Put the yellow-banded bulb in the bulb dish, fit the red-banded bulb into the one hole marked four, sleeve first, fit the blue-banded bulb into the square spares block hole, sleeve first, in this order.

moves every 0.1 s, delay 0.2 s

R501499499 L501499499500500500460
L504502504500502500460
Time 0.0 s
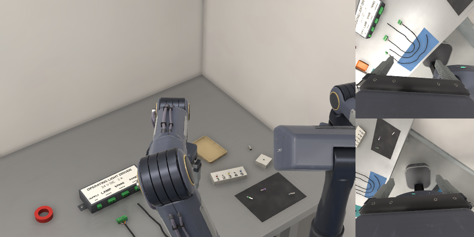C539 R598764520500600500593500463110e619699445 L497776523500600500593500463110e495695447

L509507512501505499460
L516513523502509499500
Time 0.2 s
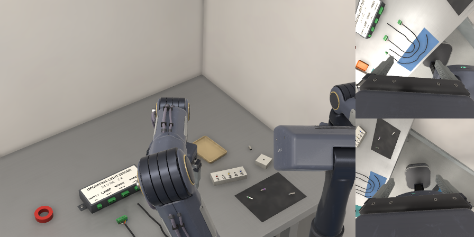C539 R598764520500600500593500463110e619699445 L497776523500600500593500463110e495695447

L522518532502513498460
L526521538502515498460
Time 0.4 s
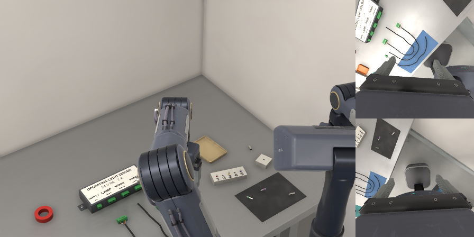C539 R598764520500600500593500463110e619699445 L500778527501600501591499459093e495695450

L526522539503515498460
L527523540503516498460
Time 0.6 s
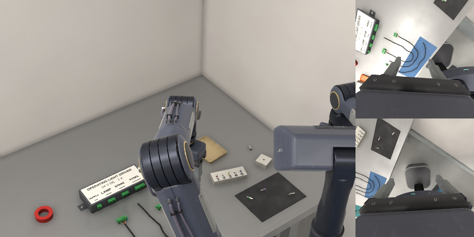C539 R598764521500600500593500463110e619699445 L505782534503600501586498449064e495696458

L527522539503516497471
L527522540503515497500
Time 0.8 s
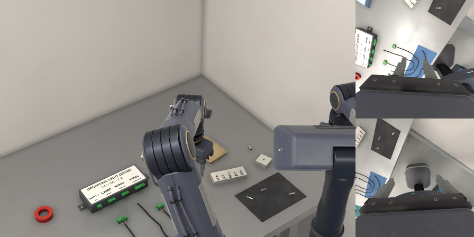C539 R598764521500600500593500463110e619699445 L511787543504600503580498440036e496698468

R500500498 L527523540503515498500
L528525540503516498500
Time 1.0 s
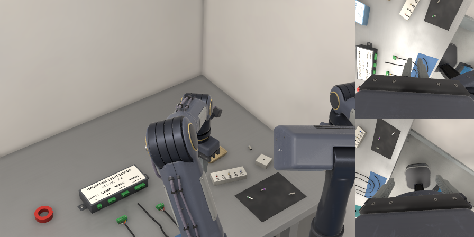C539 R598764521500600500593500463110e619699445 L517792551507600503572497431014e497700477

L526527539503516497500
L524529536503516497500
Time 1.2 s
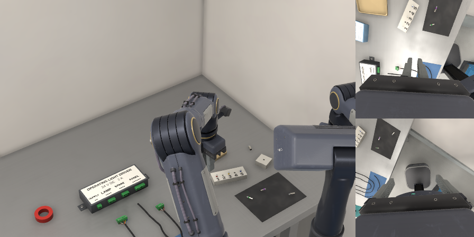C539 R598764520500600500593500463110e619699445 L523798560508600504564498423014e499704487

L523532534503515498500
L523535532503515498500
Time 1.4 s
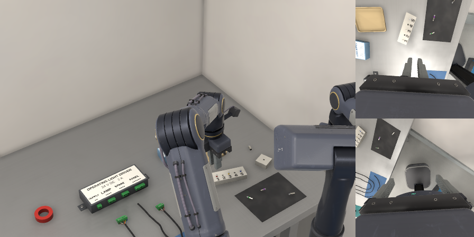C539 R598764520500600500593500463110e619699445 L528804568511599504554497416014e501710496

L520535529503514498500
L516531524503512498500
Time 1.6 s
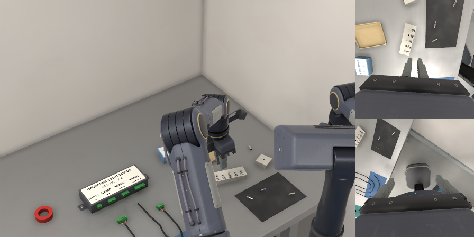C539 R598764520500600500593500463110e619699445 L534811576513599504544498410014e503716504

L512524517502509499500
R501499498 L507514509502505499500
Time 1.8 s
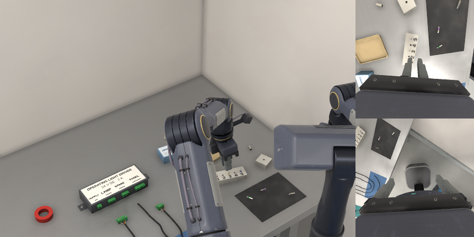C539 R598764520500600500593500463110e619699445 L538819582515599504535499406014e506723512

L503504503
hold
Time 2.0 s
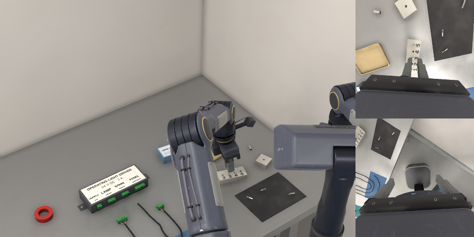C539 R598764520500600500593500463110e619699445 L540824585516599504529499404014e507729516

L500499499
hold
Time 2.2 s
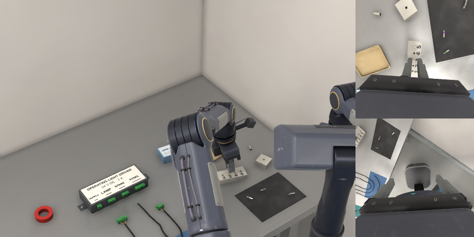C539 R598764520500600500593500463110e619699445 L541825585517598505529500404014e507730517

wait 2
L501497498
hold
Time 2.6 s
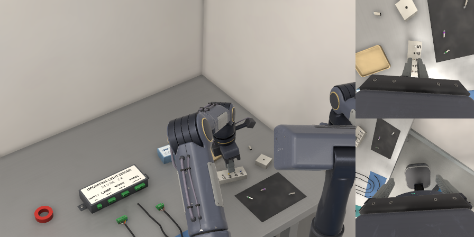C539 R598764520500600500593500463110e619699445 L540825586517598505529500404014e507730517

hold
hold
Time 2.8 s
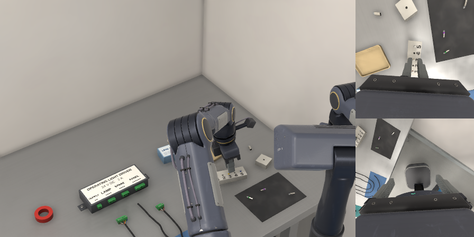C539 R598764520500600500593500463110e619699445 L541824585517598505529500404014e507730517

L501506500
L501512502
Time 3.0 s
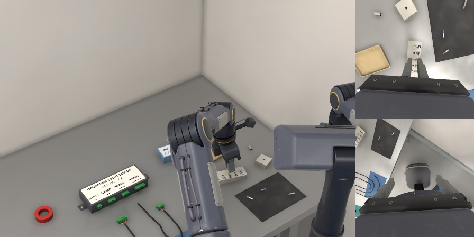C539 R598764520500600500593500463110e619699445 L541824585517598505529500404014e507730517

L501513502
L501509500
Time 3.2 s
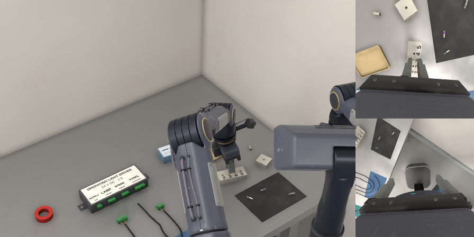C539 R598764520500600500593500463110e619699445 L541826586517598505529500404014e507730517

hold
L500500498
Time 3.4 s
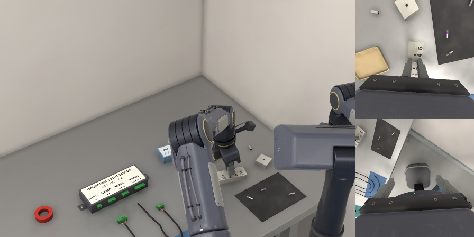C539 R598764520500600500593500463110e619699445 L541829586517598505529500404014e508732518

hold
L501499499
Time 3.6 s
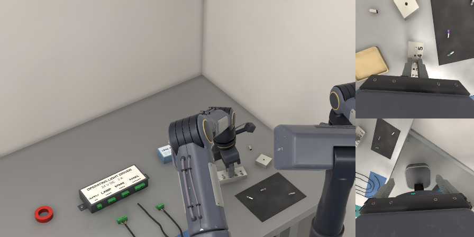C539 R598764520500600500593500463110e619699445 L541830586517598505529500404014e508733519

hold
hold
L500499499500500500486
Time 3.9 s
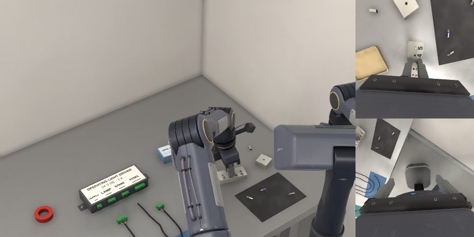C539 R598764520500600500593500463110e619699445 L541830586517598505529500404014e508733519

hold
hold
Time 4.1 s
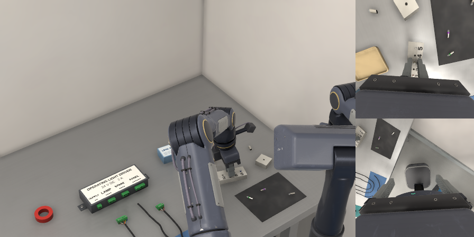C539 R598764520500600500593500463110e619699445 L541830586517598505529500404014e508733519

hold
hold
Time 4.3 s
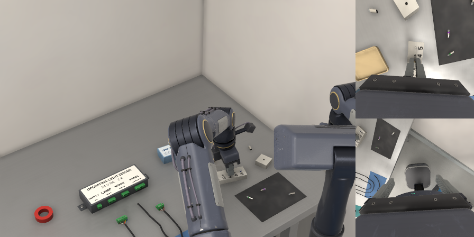C539 R598764520500600500593500463110e619699445 L541830586517598505529500404004e508733519

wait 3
L501493499
L500485500
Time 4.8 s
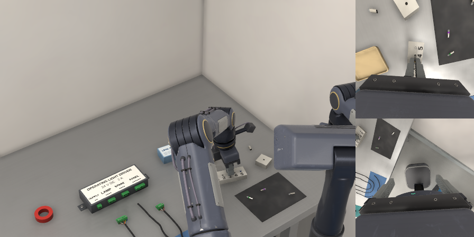C539 R598764520500600500593500463110e619699445 L541830586517598505529500404004e508733519

L498476503501499499500
L495473509502497496500
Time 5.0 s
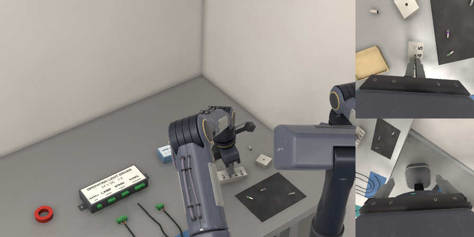C539 R598764520500600500593500463110e619699445 L541828586517598505529500404004e508733518

L489479521504494492500
L484487531505491488500
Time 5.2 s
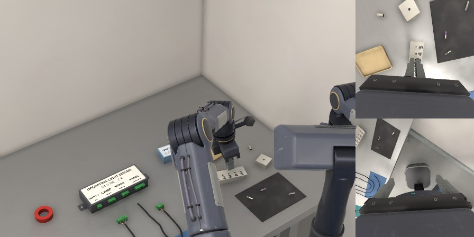C539 R598764520500600500593500463110e619699445 L540823588518598506530501405004e507731517

L481495536506490486500
L480498538507490486500
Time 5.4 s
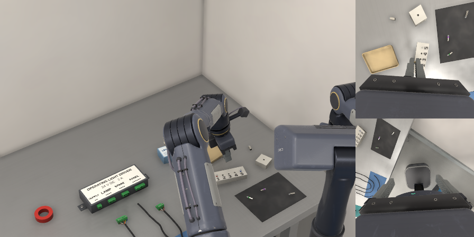C539 R598764520500600500593500463110e619699445 L538819593525596510535501406004e505731517

L480501539508490487500
L480505538507490488500
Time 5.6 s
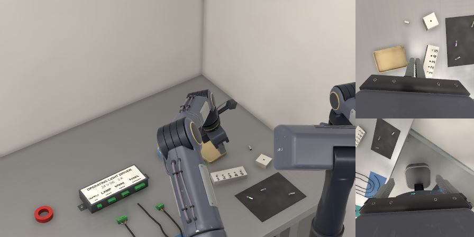C539 R598764520500600500593500463110e619699445 L534818601534593516542500409004e501736519

L484511528505493491500
L489514517
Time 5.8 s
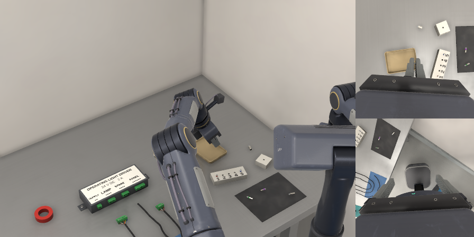C539 R598764520500600500593500463110e619699445 L529819610541588523548500412004e498743521

L496508507
L499502502501500500500
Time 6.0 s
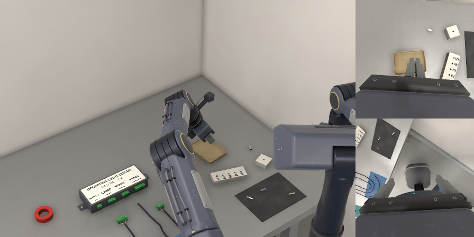C539 R598764520500600500593500463110e619699445 L526822616545585527552499415004e496750523

L501499499
hold
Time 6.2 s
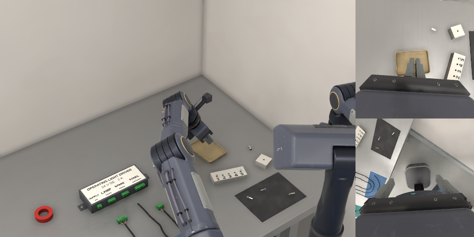C539 R598764520500600500593500463110e619699445 L525823617545585527552500415004e497754525

L501500498
L500507499
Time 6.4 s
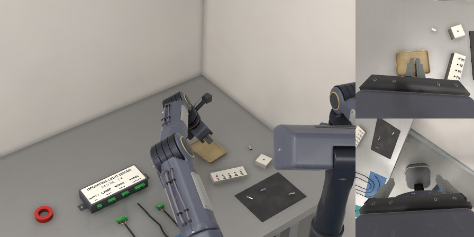C539 R598764520500600500593500463110e619698445 L526824617546585528552500415004e496754525

L500515499
L500516499
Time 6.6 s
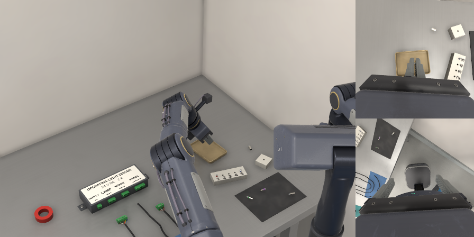C539 R598764520500600500593500463110e619699445 L526824617546585528552500415004e496754525

L501511499
L501505499
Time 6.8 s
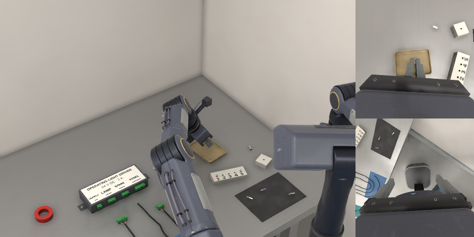C539 R598764520500600500593500463110e619699445 L526828617546585528552500415004e496756525

hold
hold
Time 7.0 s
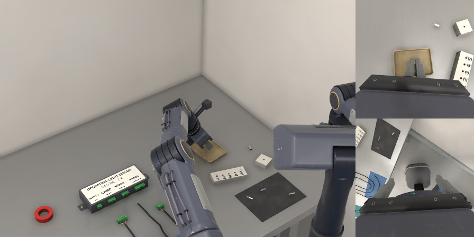C539 R598764520500600500593500463110e619699445 L526830617546585528552500415004e496758526

L500499498500500500510
hold
hold
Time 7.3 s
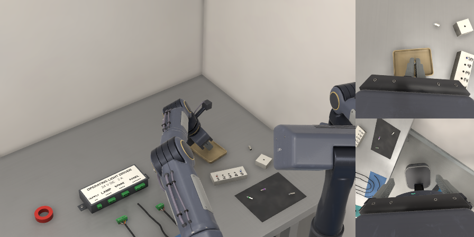C539 R598764520500600500593500463110e619699445 L526830617546585528552500415004e497758526

hold
hold
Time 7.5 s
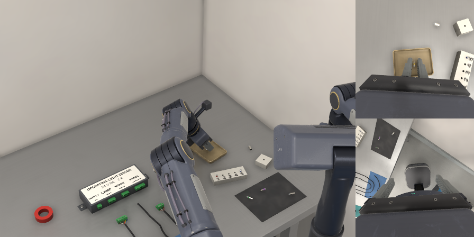C539 R598764520500600500593500463110e619699445 L525831617546585528552500415014e496758526

hold
L501486498500500501500
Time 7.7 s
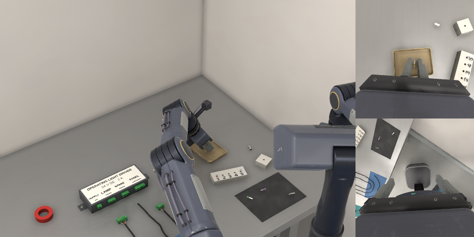C539 R598764520500600500593500463110e619699445 L525831617546585528552500415014e496758526

L502474494499501502500
L504472480497504506500
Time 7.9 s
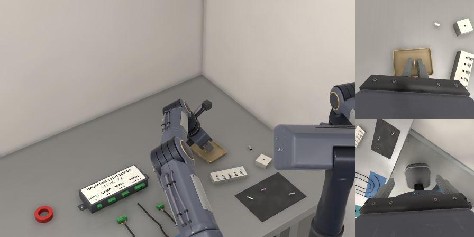C539 R598764520500600500593500463110e619699445 L525830617546585528552500415014e496758526

L507479465495508511500
L510487457494511514500
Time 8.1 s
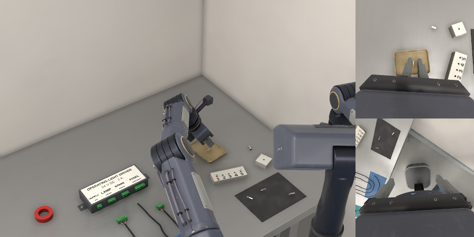C539 R598764520500600500593500463110e619699445 L526824616544586526551500414014e497754525

L510496454493511515500
L509502453492511514500
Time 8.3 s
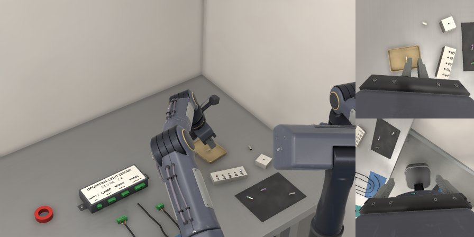C539 R598764520500600500593500463110e619699445 L527820607537591520545502411014e497745522

L509505454493510513500
L508509461495507510500
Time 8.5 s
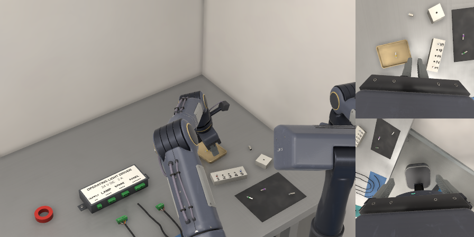C539 R598764520500600500593500463110e619699445 L529820598528595514538502407014e499737519

L506511472497504506500
L503508485498502503500
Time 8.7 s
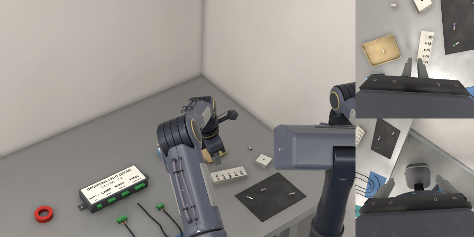C539 R598764520500600500593500463110e619699445 L530822589520598508531501405014e501731516

hold
hold
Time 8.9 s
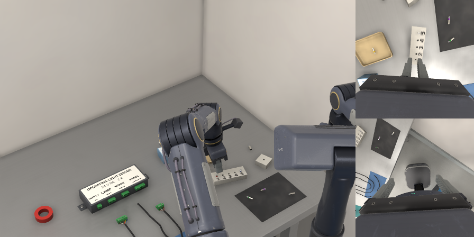C539 R598764520500600500593500463110e619699445 L531824584517598506529500404014e502729514

hold
L501505499
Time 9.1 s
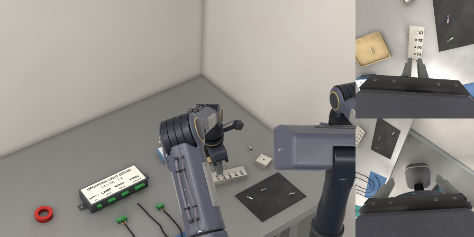C539 R598764520500600500593500463110e619699445 L531825583517598505529500404014e502728514

L501511499
L500512500
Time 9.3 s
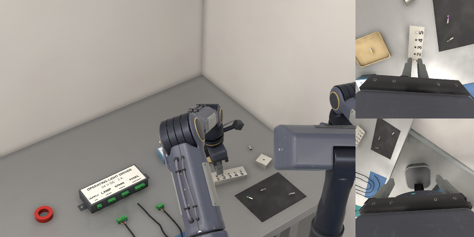C539 R598764520500600500593500463110e619699445 L531825583517598505529500404014e502728514

L500508500
L500503499
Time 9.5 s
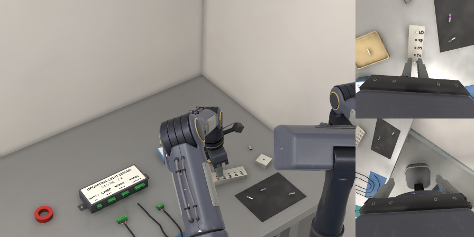C539 R598764520500600500593500463110e619699445 L531828583517598505528500404014e502730515

hold
hold
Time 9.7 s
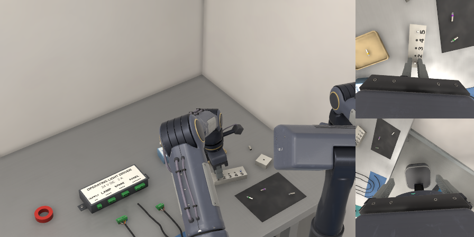C539 R598764520500600500593500463110e619699445 L531830584517598505529500404014e503731516

hold
L501499499500500500486
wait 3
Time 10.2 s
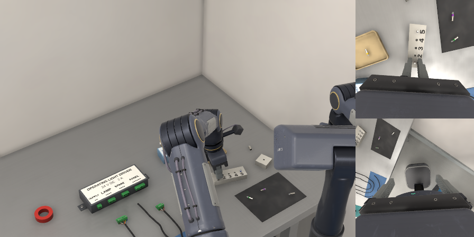C539 R598764520500600500593500463110e619699445 L531830584517598505529500404014e502731516

hold
hold
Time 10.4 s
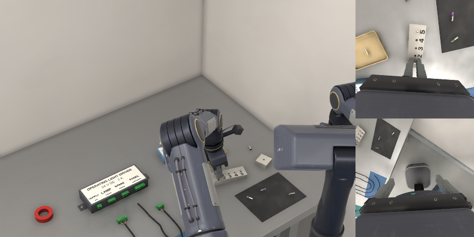C539 R598764520500600500593500463110e619699445 L531830584517598505529500404004e503731516

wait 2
L500492499
L503485500
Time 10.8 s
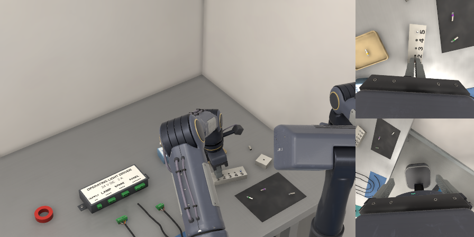C539 R598764520500600500593500463110e619699445 L531830584517598505529500404004e503731516

L516482504
L530485508
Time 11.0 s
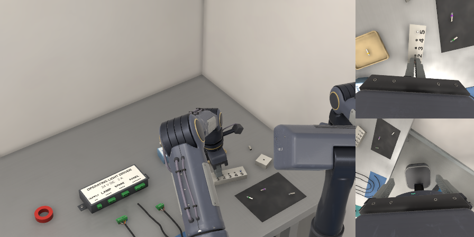C539 R598764520500600500593500463110e619699445 L531828584517598505529500404004e502731516

L534492509
L530498508
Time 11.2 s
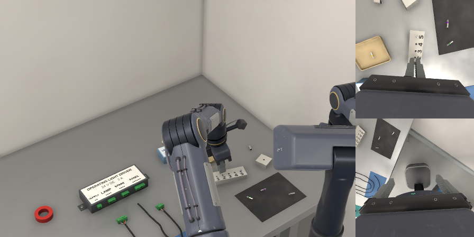C539 R598764520500600500593500463110e619699445 L534825585517598505529500404004e504729516

L517500504
L506499501
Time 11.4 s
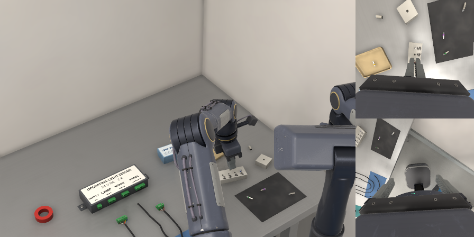C539 R598764520500600500593500463110e619699445 L543823587517599505528500404004e508730517

hold
hold
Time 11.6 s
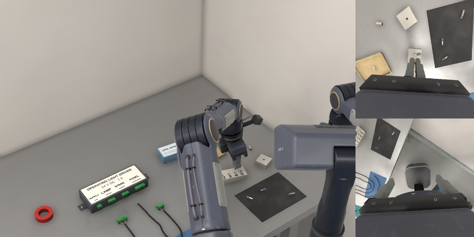C539 R598764520500600500593500463110e619699445 L546824588517599505529500404004e511732518

L501505499
L501509499
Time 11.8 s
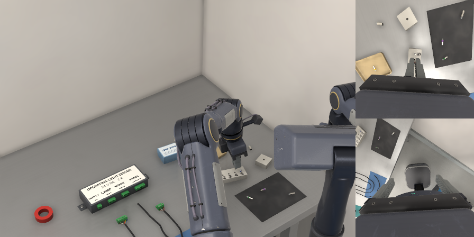C539 R598764520500600500593500463110e619699445 L546823588517598505529500404004e511732518

L500509499
L500507499
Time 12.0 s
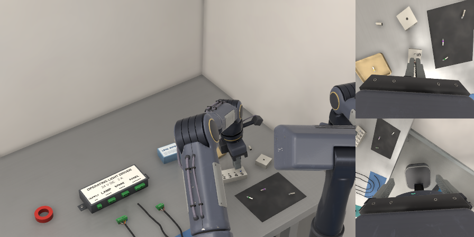C539 R598764520500600500593500463110e619699445 L546825588517598505529500404004e511732519

L500505499
L500504499
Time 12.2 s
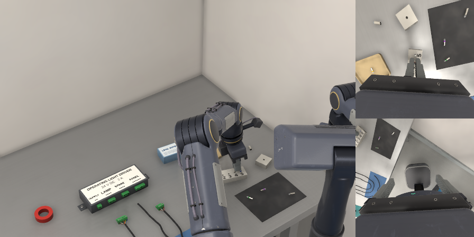C539 R598764520500600500593500463110e619699445 L546827588517598505529500404004e511733519

L500504499
L500504499
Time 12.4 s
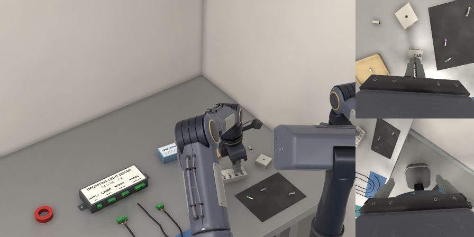C539 R598764520500600500593500463110e619699445 L546828588517598505528500404004e511734520

hold
hold
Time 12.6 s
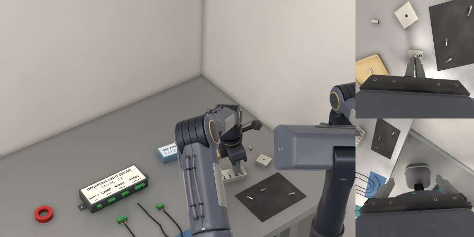C539 R598764520500600500593500463110e619699445 L546829588517598505529500404004e511734520

hold
L501499499500500500510
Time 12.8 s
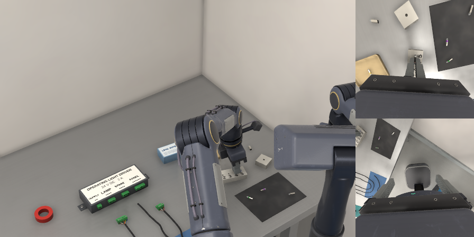C539 R598764520500600500593500463110e619699445 L546830588517598505529500404004e511735520

hold
hold
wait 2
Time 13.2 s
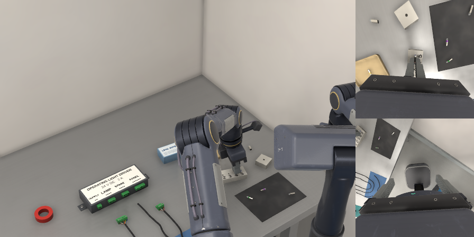C539 R598764520500600500593500463110e619699445 L546830588517598505529500404004e511735520

hold
L500499498
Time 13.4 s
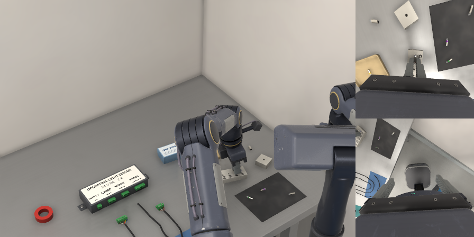C539 R598764520500600500593500463110e619699445 L546830588517598505529500404013e511735520

hold
L500499499
hold
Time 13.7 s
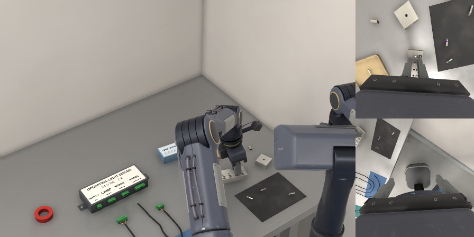C539 R598764520500600500593500463110e619699445 L546830588517598505528500404014e511735520

hold
L502491499
L505484500
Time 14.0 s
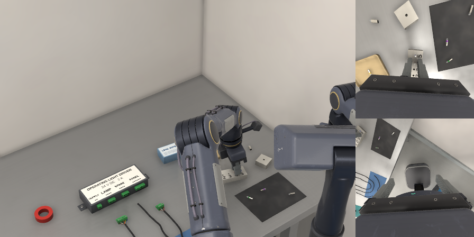C539 R598764520500600500593500463110e619699445 L546830588517598505529500404014e511735520

L511490502
L514501503
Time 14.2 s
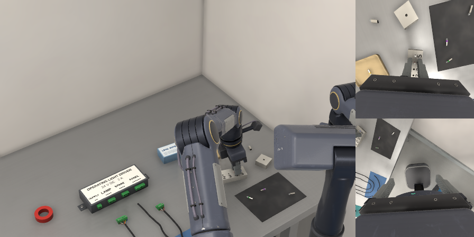C539 R598764520500600500593500463110e619699445 L546829588517598505529500404014e511734520

L510509502
L504510501
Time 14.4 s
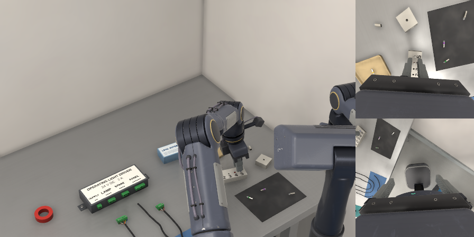C539 R598764520500600500593500463110e619699445 L548826589517598505529500404014e513734520

hold
L500501498
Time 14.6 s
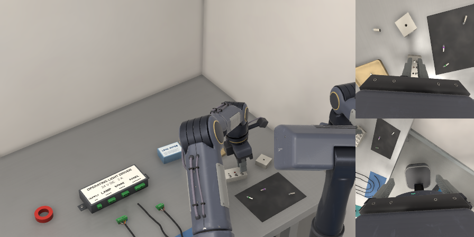C539 R598764520500600500593500463110e619699445 L550828589517598505528500404014e514736521

hold
hold
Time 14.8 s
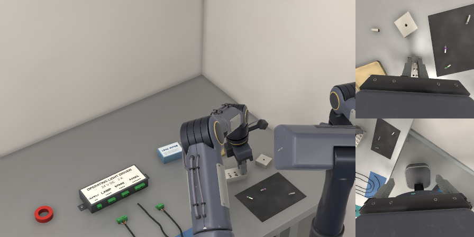C539 R598764520500600500593500463110e619699445 L551830590517598505529500404014e514736522

L501499499501500500486
hold
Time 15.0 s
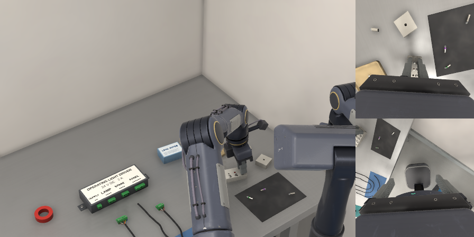C539 R598764520500600500593500463110e619699445 L551830589517598505529500404014e514736521

L500499499500500500500
hold
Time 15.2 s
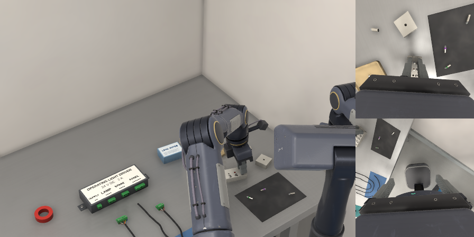C539 R598764520500600500593500463110e619699445 L551830589517598505528500404014e514736521

hold
hold
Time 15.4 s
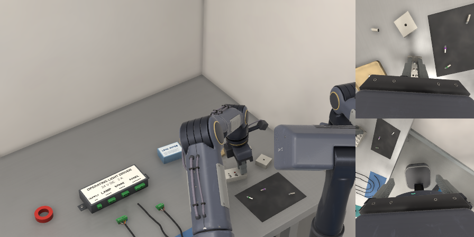C539 R598764520500600500593500463110e619699445 L550830589517598505529500404007e514736521

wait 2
L501493499
L501487499
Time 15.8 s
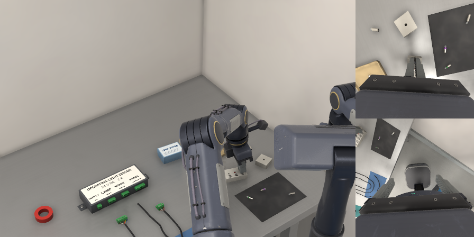C539 R598764520500600500593500463110e619699445 L550830589517598505529500404004e514736521

L502480500
L505477502500499500500
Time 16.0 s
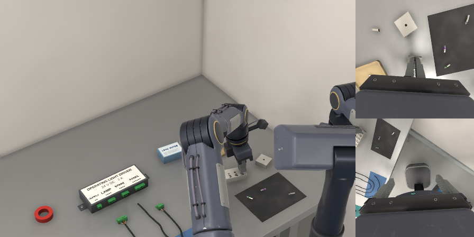C539 R598764520500600500593500463110e619699445 L551828589517598505529500404004e514736521

L517479511500497500500
L529484519500495500500
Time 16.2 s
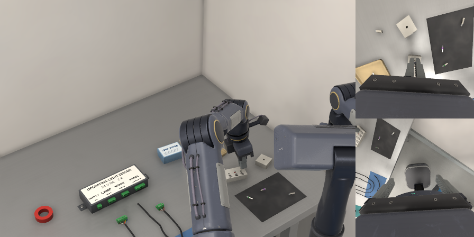C539 R598764520500600500593500463110e619699445 L551824590517598505529500404004e514734520

L536496523500494501500
L536504523500494500500
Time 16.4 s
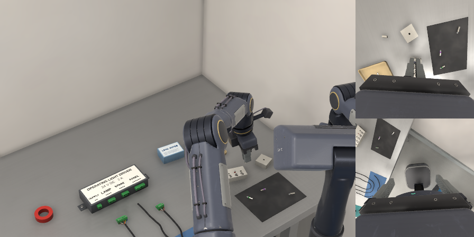C539 R598764520500600500593500463110e619699445 L554821592517598505531500405004e517734520

L527510517501496500500
L517511510501498500500
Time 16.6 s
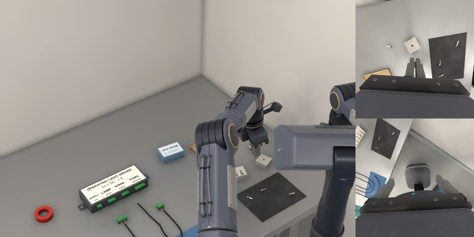C539 R598764520500600500593500463110e619699445 L563820598516599506536499407004e524739523

L508506504
hold
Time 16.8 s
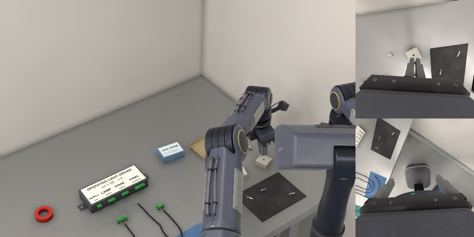C539 R598764520500600500593500463110e619699445 L569822601516599506538500408004e530746526

L500499499
hold
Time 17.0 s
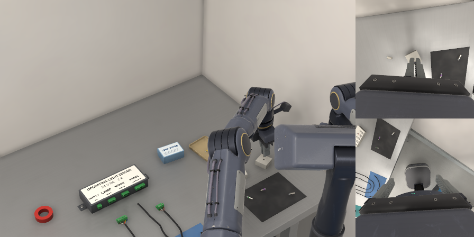C539 R598764520500600500593500463110e619698445 L570824602516599506538500408004e532749526

L500500499
L501504500
L502509501
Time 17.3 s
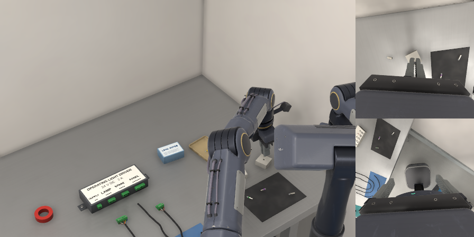C539 R598764520500600500593500463110e619698445 L570824602516598507538500408004e532749526

L502509501
L501507500
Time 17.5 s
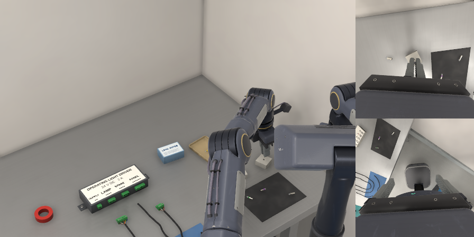C539 R598764520500600500593500463110e619699445 L570825602516598506538500408004e532750527

L500505499
L500504498
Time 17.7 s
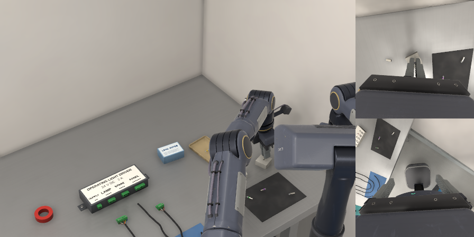C539 R598764520500600500593500463110e619699445 L571827603516598506538500408004e533752527

L500507498
L500509498
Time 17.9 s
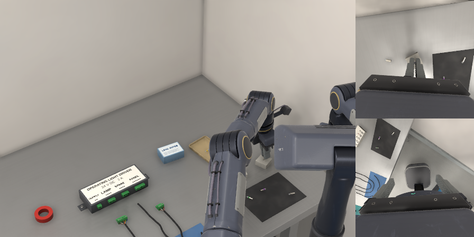C539 R598764520500600500593500463110e619698445 L571827603516598507538500408004e533752527

hold
hold
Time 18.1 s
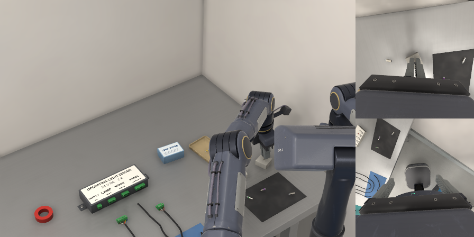C539 R598764520500600500593500463110e619698445 L571828603516598507538500408004e533752527

hold
L500501498
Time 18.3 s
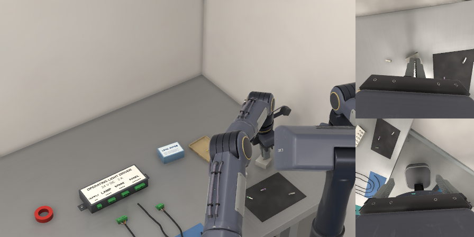C539 R598764520500600500593500463110e619699445 L570828603516598507538500408004e533753527

L500494498
L500488498500500500500
L501484498
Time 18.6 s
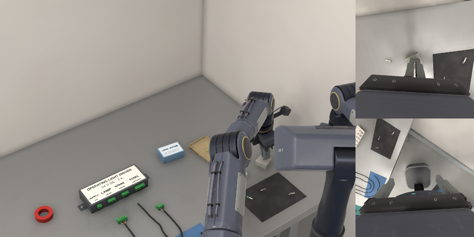C539 R598764520500600500593500463110e619699445 L570828603516598507538500408004e533753527

L501489498
hold
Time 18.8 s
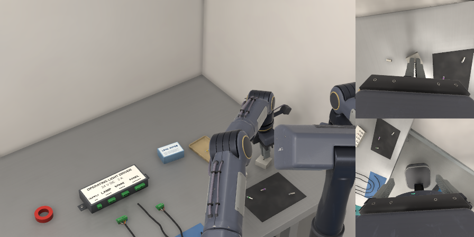C539 R598764521500600500593500463110e619699445 L570826603516598507538500408004e533751527

hold
hold
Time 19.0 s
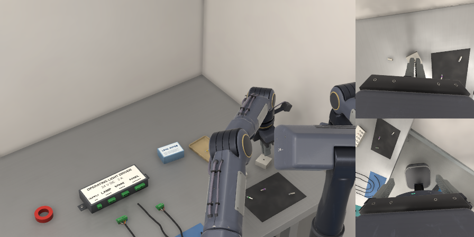C539 R598764520500600500593500463110e619699445 L571824603516598507538500408004e533750527

L499506498
L499512498
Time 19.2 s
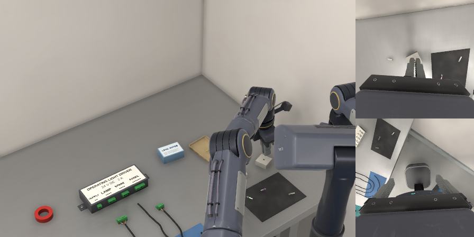C539 R598764520500600500593500463110e619699445 L571824603516598507538500408004e533750527

L499512499
L500508499
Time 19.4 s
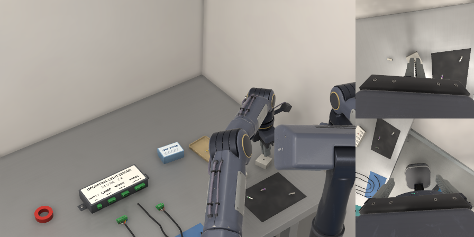C539 R598764520500600500593500463110e619699445 L571825603516598507538500408004e533750527

L500506499
L500505499
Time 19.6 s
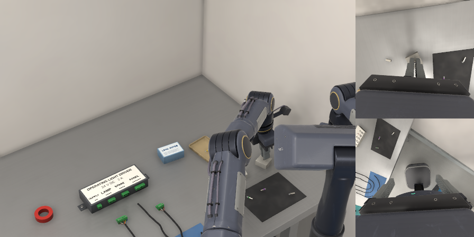C539 R598764520500600500593500463110e619699445 L570828603516598507538500408004e533752527

L501503499
hold
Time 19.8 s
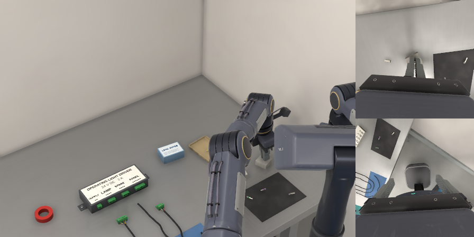C539 R598764520500600500593500463110e619699445 L570830603516598507538500408004e533753528

hold
L500499498
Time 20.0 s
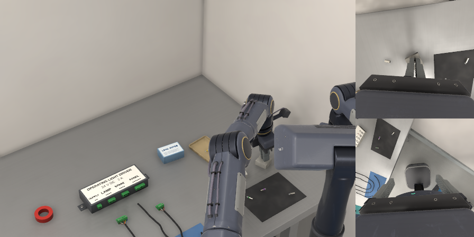C539 R598764520500600500593500463110e619699445 L570830603516598507538500408004e533753528

hold
hold
L500499499500500500510
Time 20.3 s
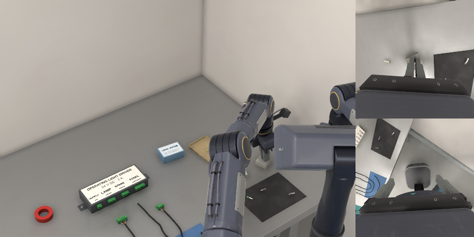C539 R598764520500600500593500463110e619699445 L570830603516598507538500408004e533753528

hold
hold
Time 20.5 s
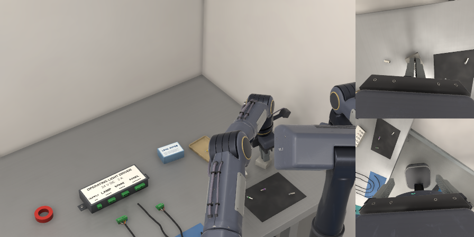C539 R598764520500600500593500463110e619699445 L570830603516598507538500408004e533753528

hold
hold
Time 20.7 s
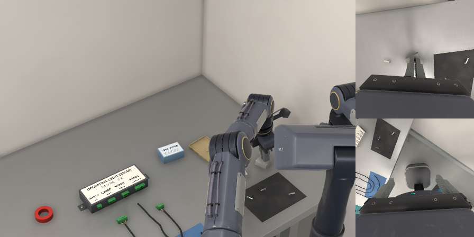C539 R598764520500600500593500463110e619699445 L570830603516598507538500408005e533753528

hold
hold
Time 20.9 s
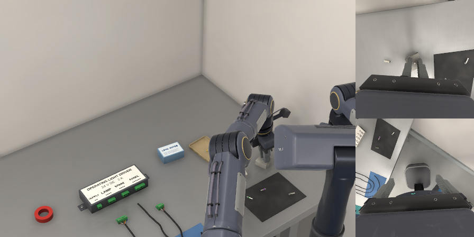C539 R598764520500600500593500463110e619699445 L570830603516598507538500408014e533753528

hold
L500488498500500500536
L500475496
L497463486
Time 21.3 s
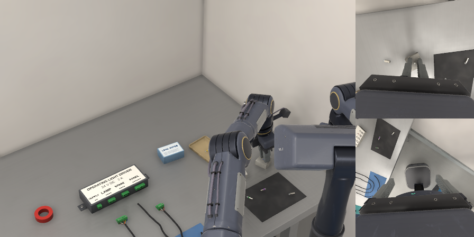C539 R598764520500600500593500463110e619699445 L570830603516598507538500408014e533753528

L494461476
L493467474
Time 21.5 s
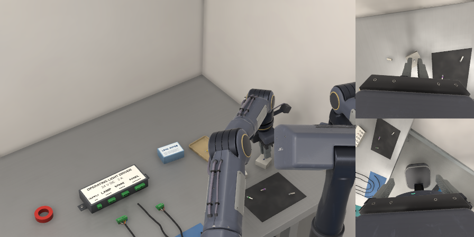C539 R598764520500600500593500463110e619699445 L570825602516598507538500408014e532750527

L494478477
L497489486
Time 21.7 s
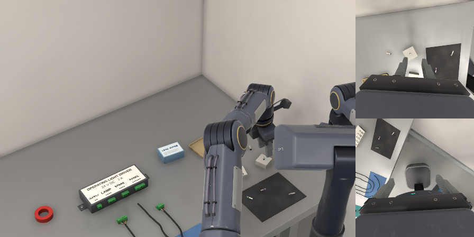C539 R598764520500600500593500463110e619698445 L569817598516598507538500408037e529740524

hold
hold
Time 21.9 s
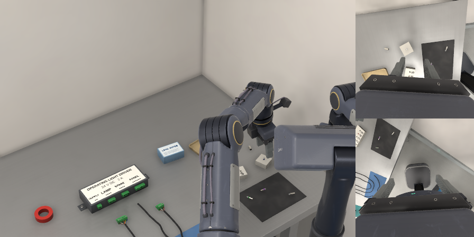C539 R598764520500600500593500463110e619699445 L567812592516598507538500408050e526733520

hold
L500499498
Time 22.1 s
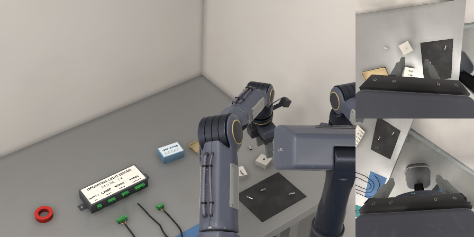C539 R598764520500600500593500463110e619699445 L567811592516598507538500408050e525732519

hold
hold
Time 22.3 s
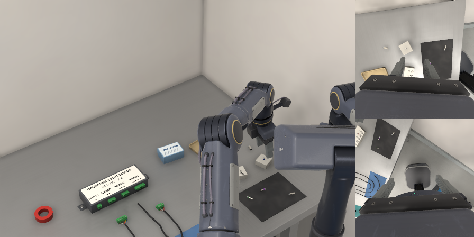C539 R598764520500600500593500463110e619699445 L567811592516598507538500408050e525732519

hold
hold
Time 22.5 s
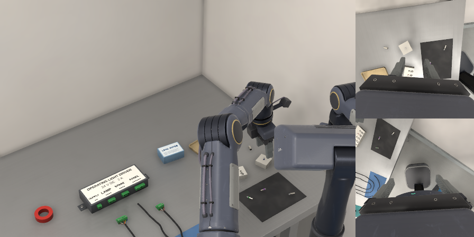C539 R598764520500600500593500463110e619699445 L567811592516598507538500408050e525732519

hold
hold
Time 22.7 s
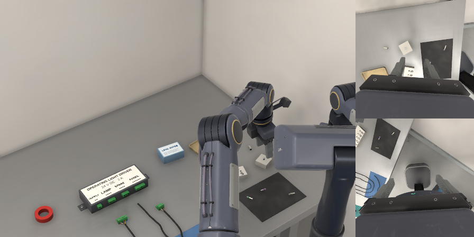C539 R598764520500600500593500463110e619699445 L567811592516598507538500408050e525732519

hold
hold
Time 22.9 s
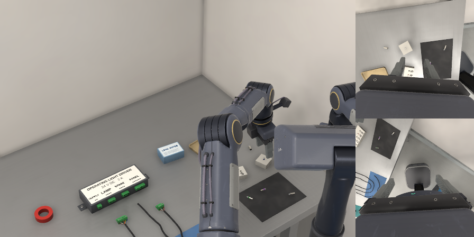C539 R598764520500600500593500463110e619699445 L567811592516598507538500408050e525732519

done
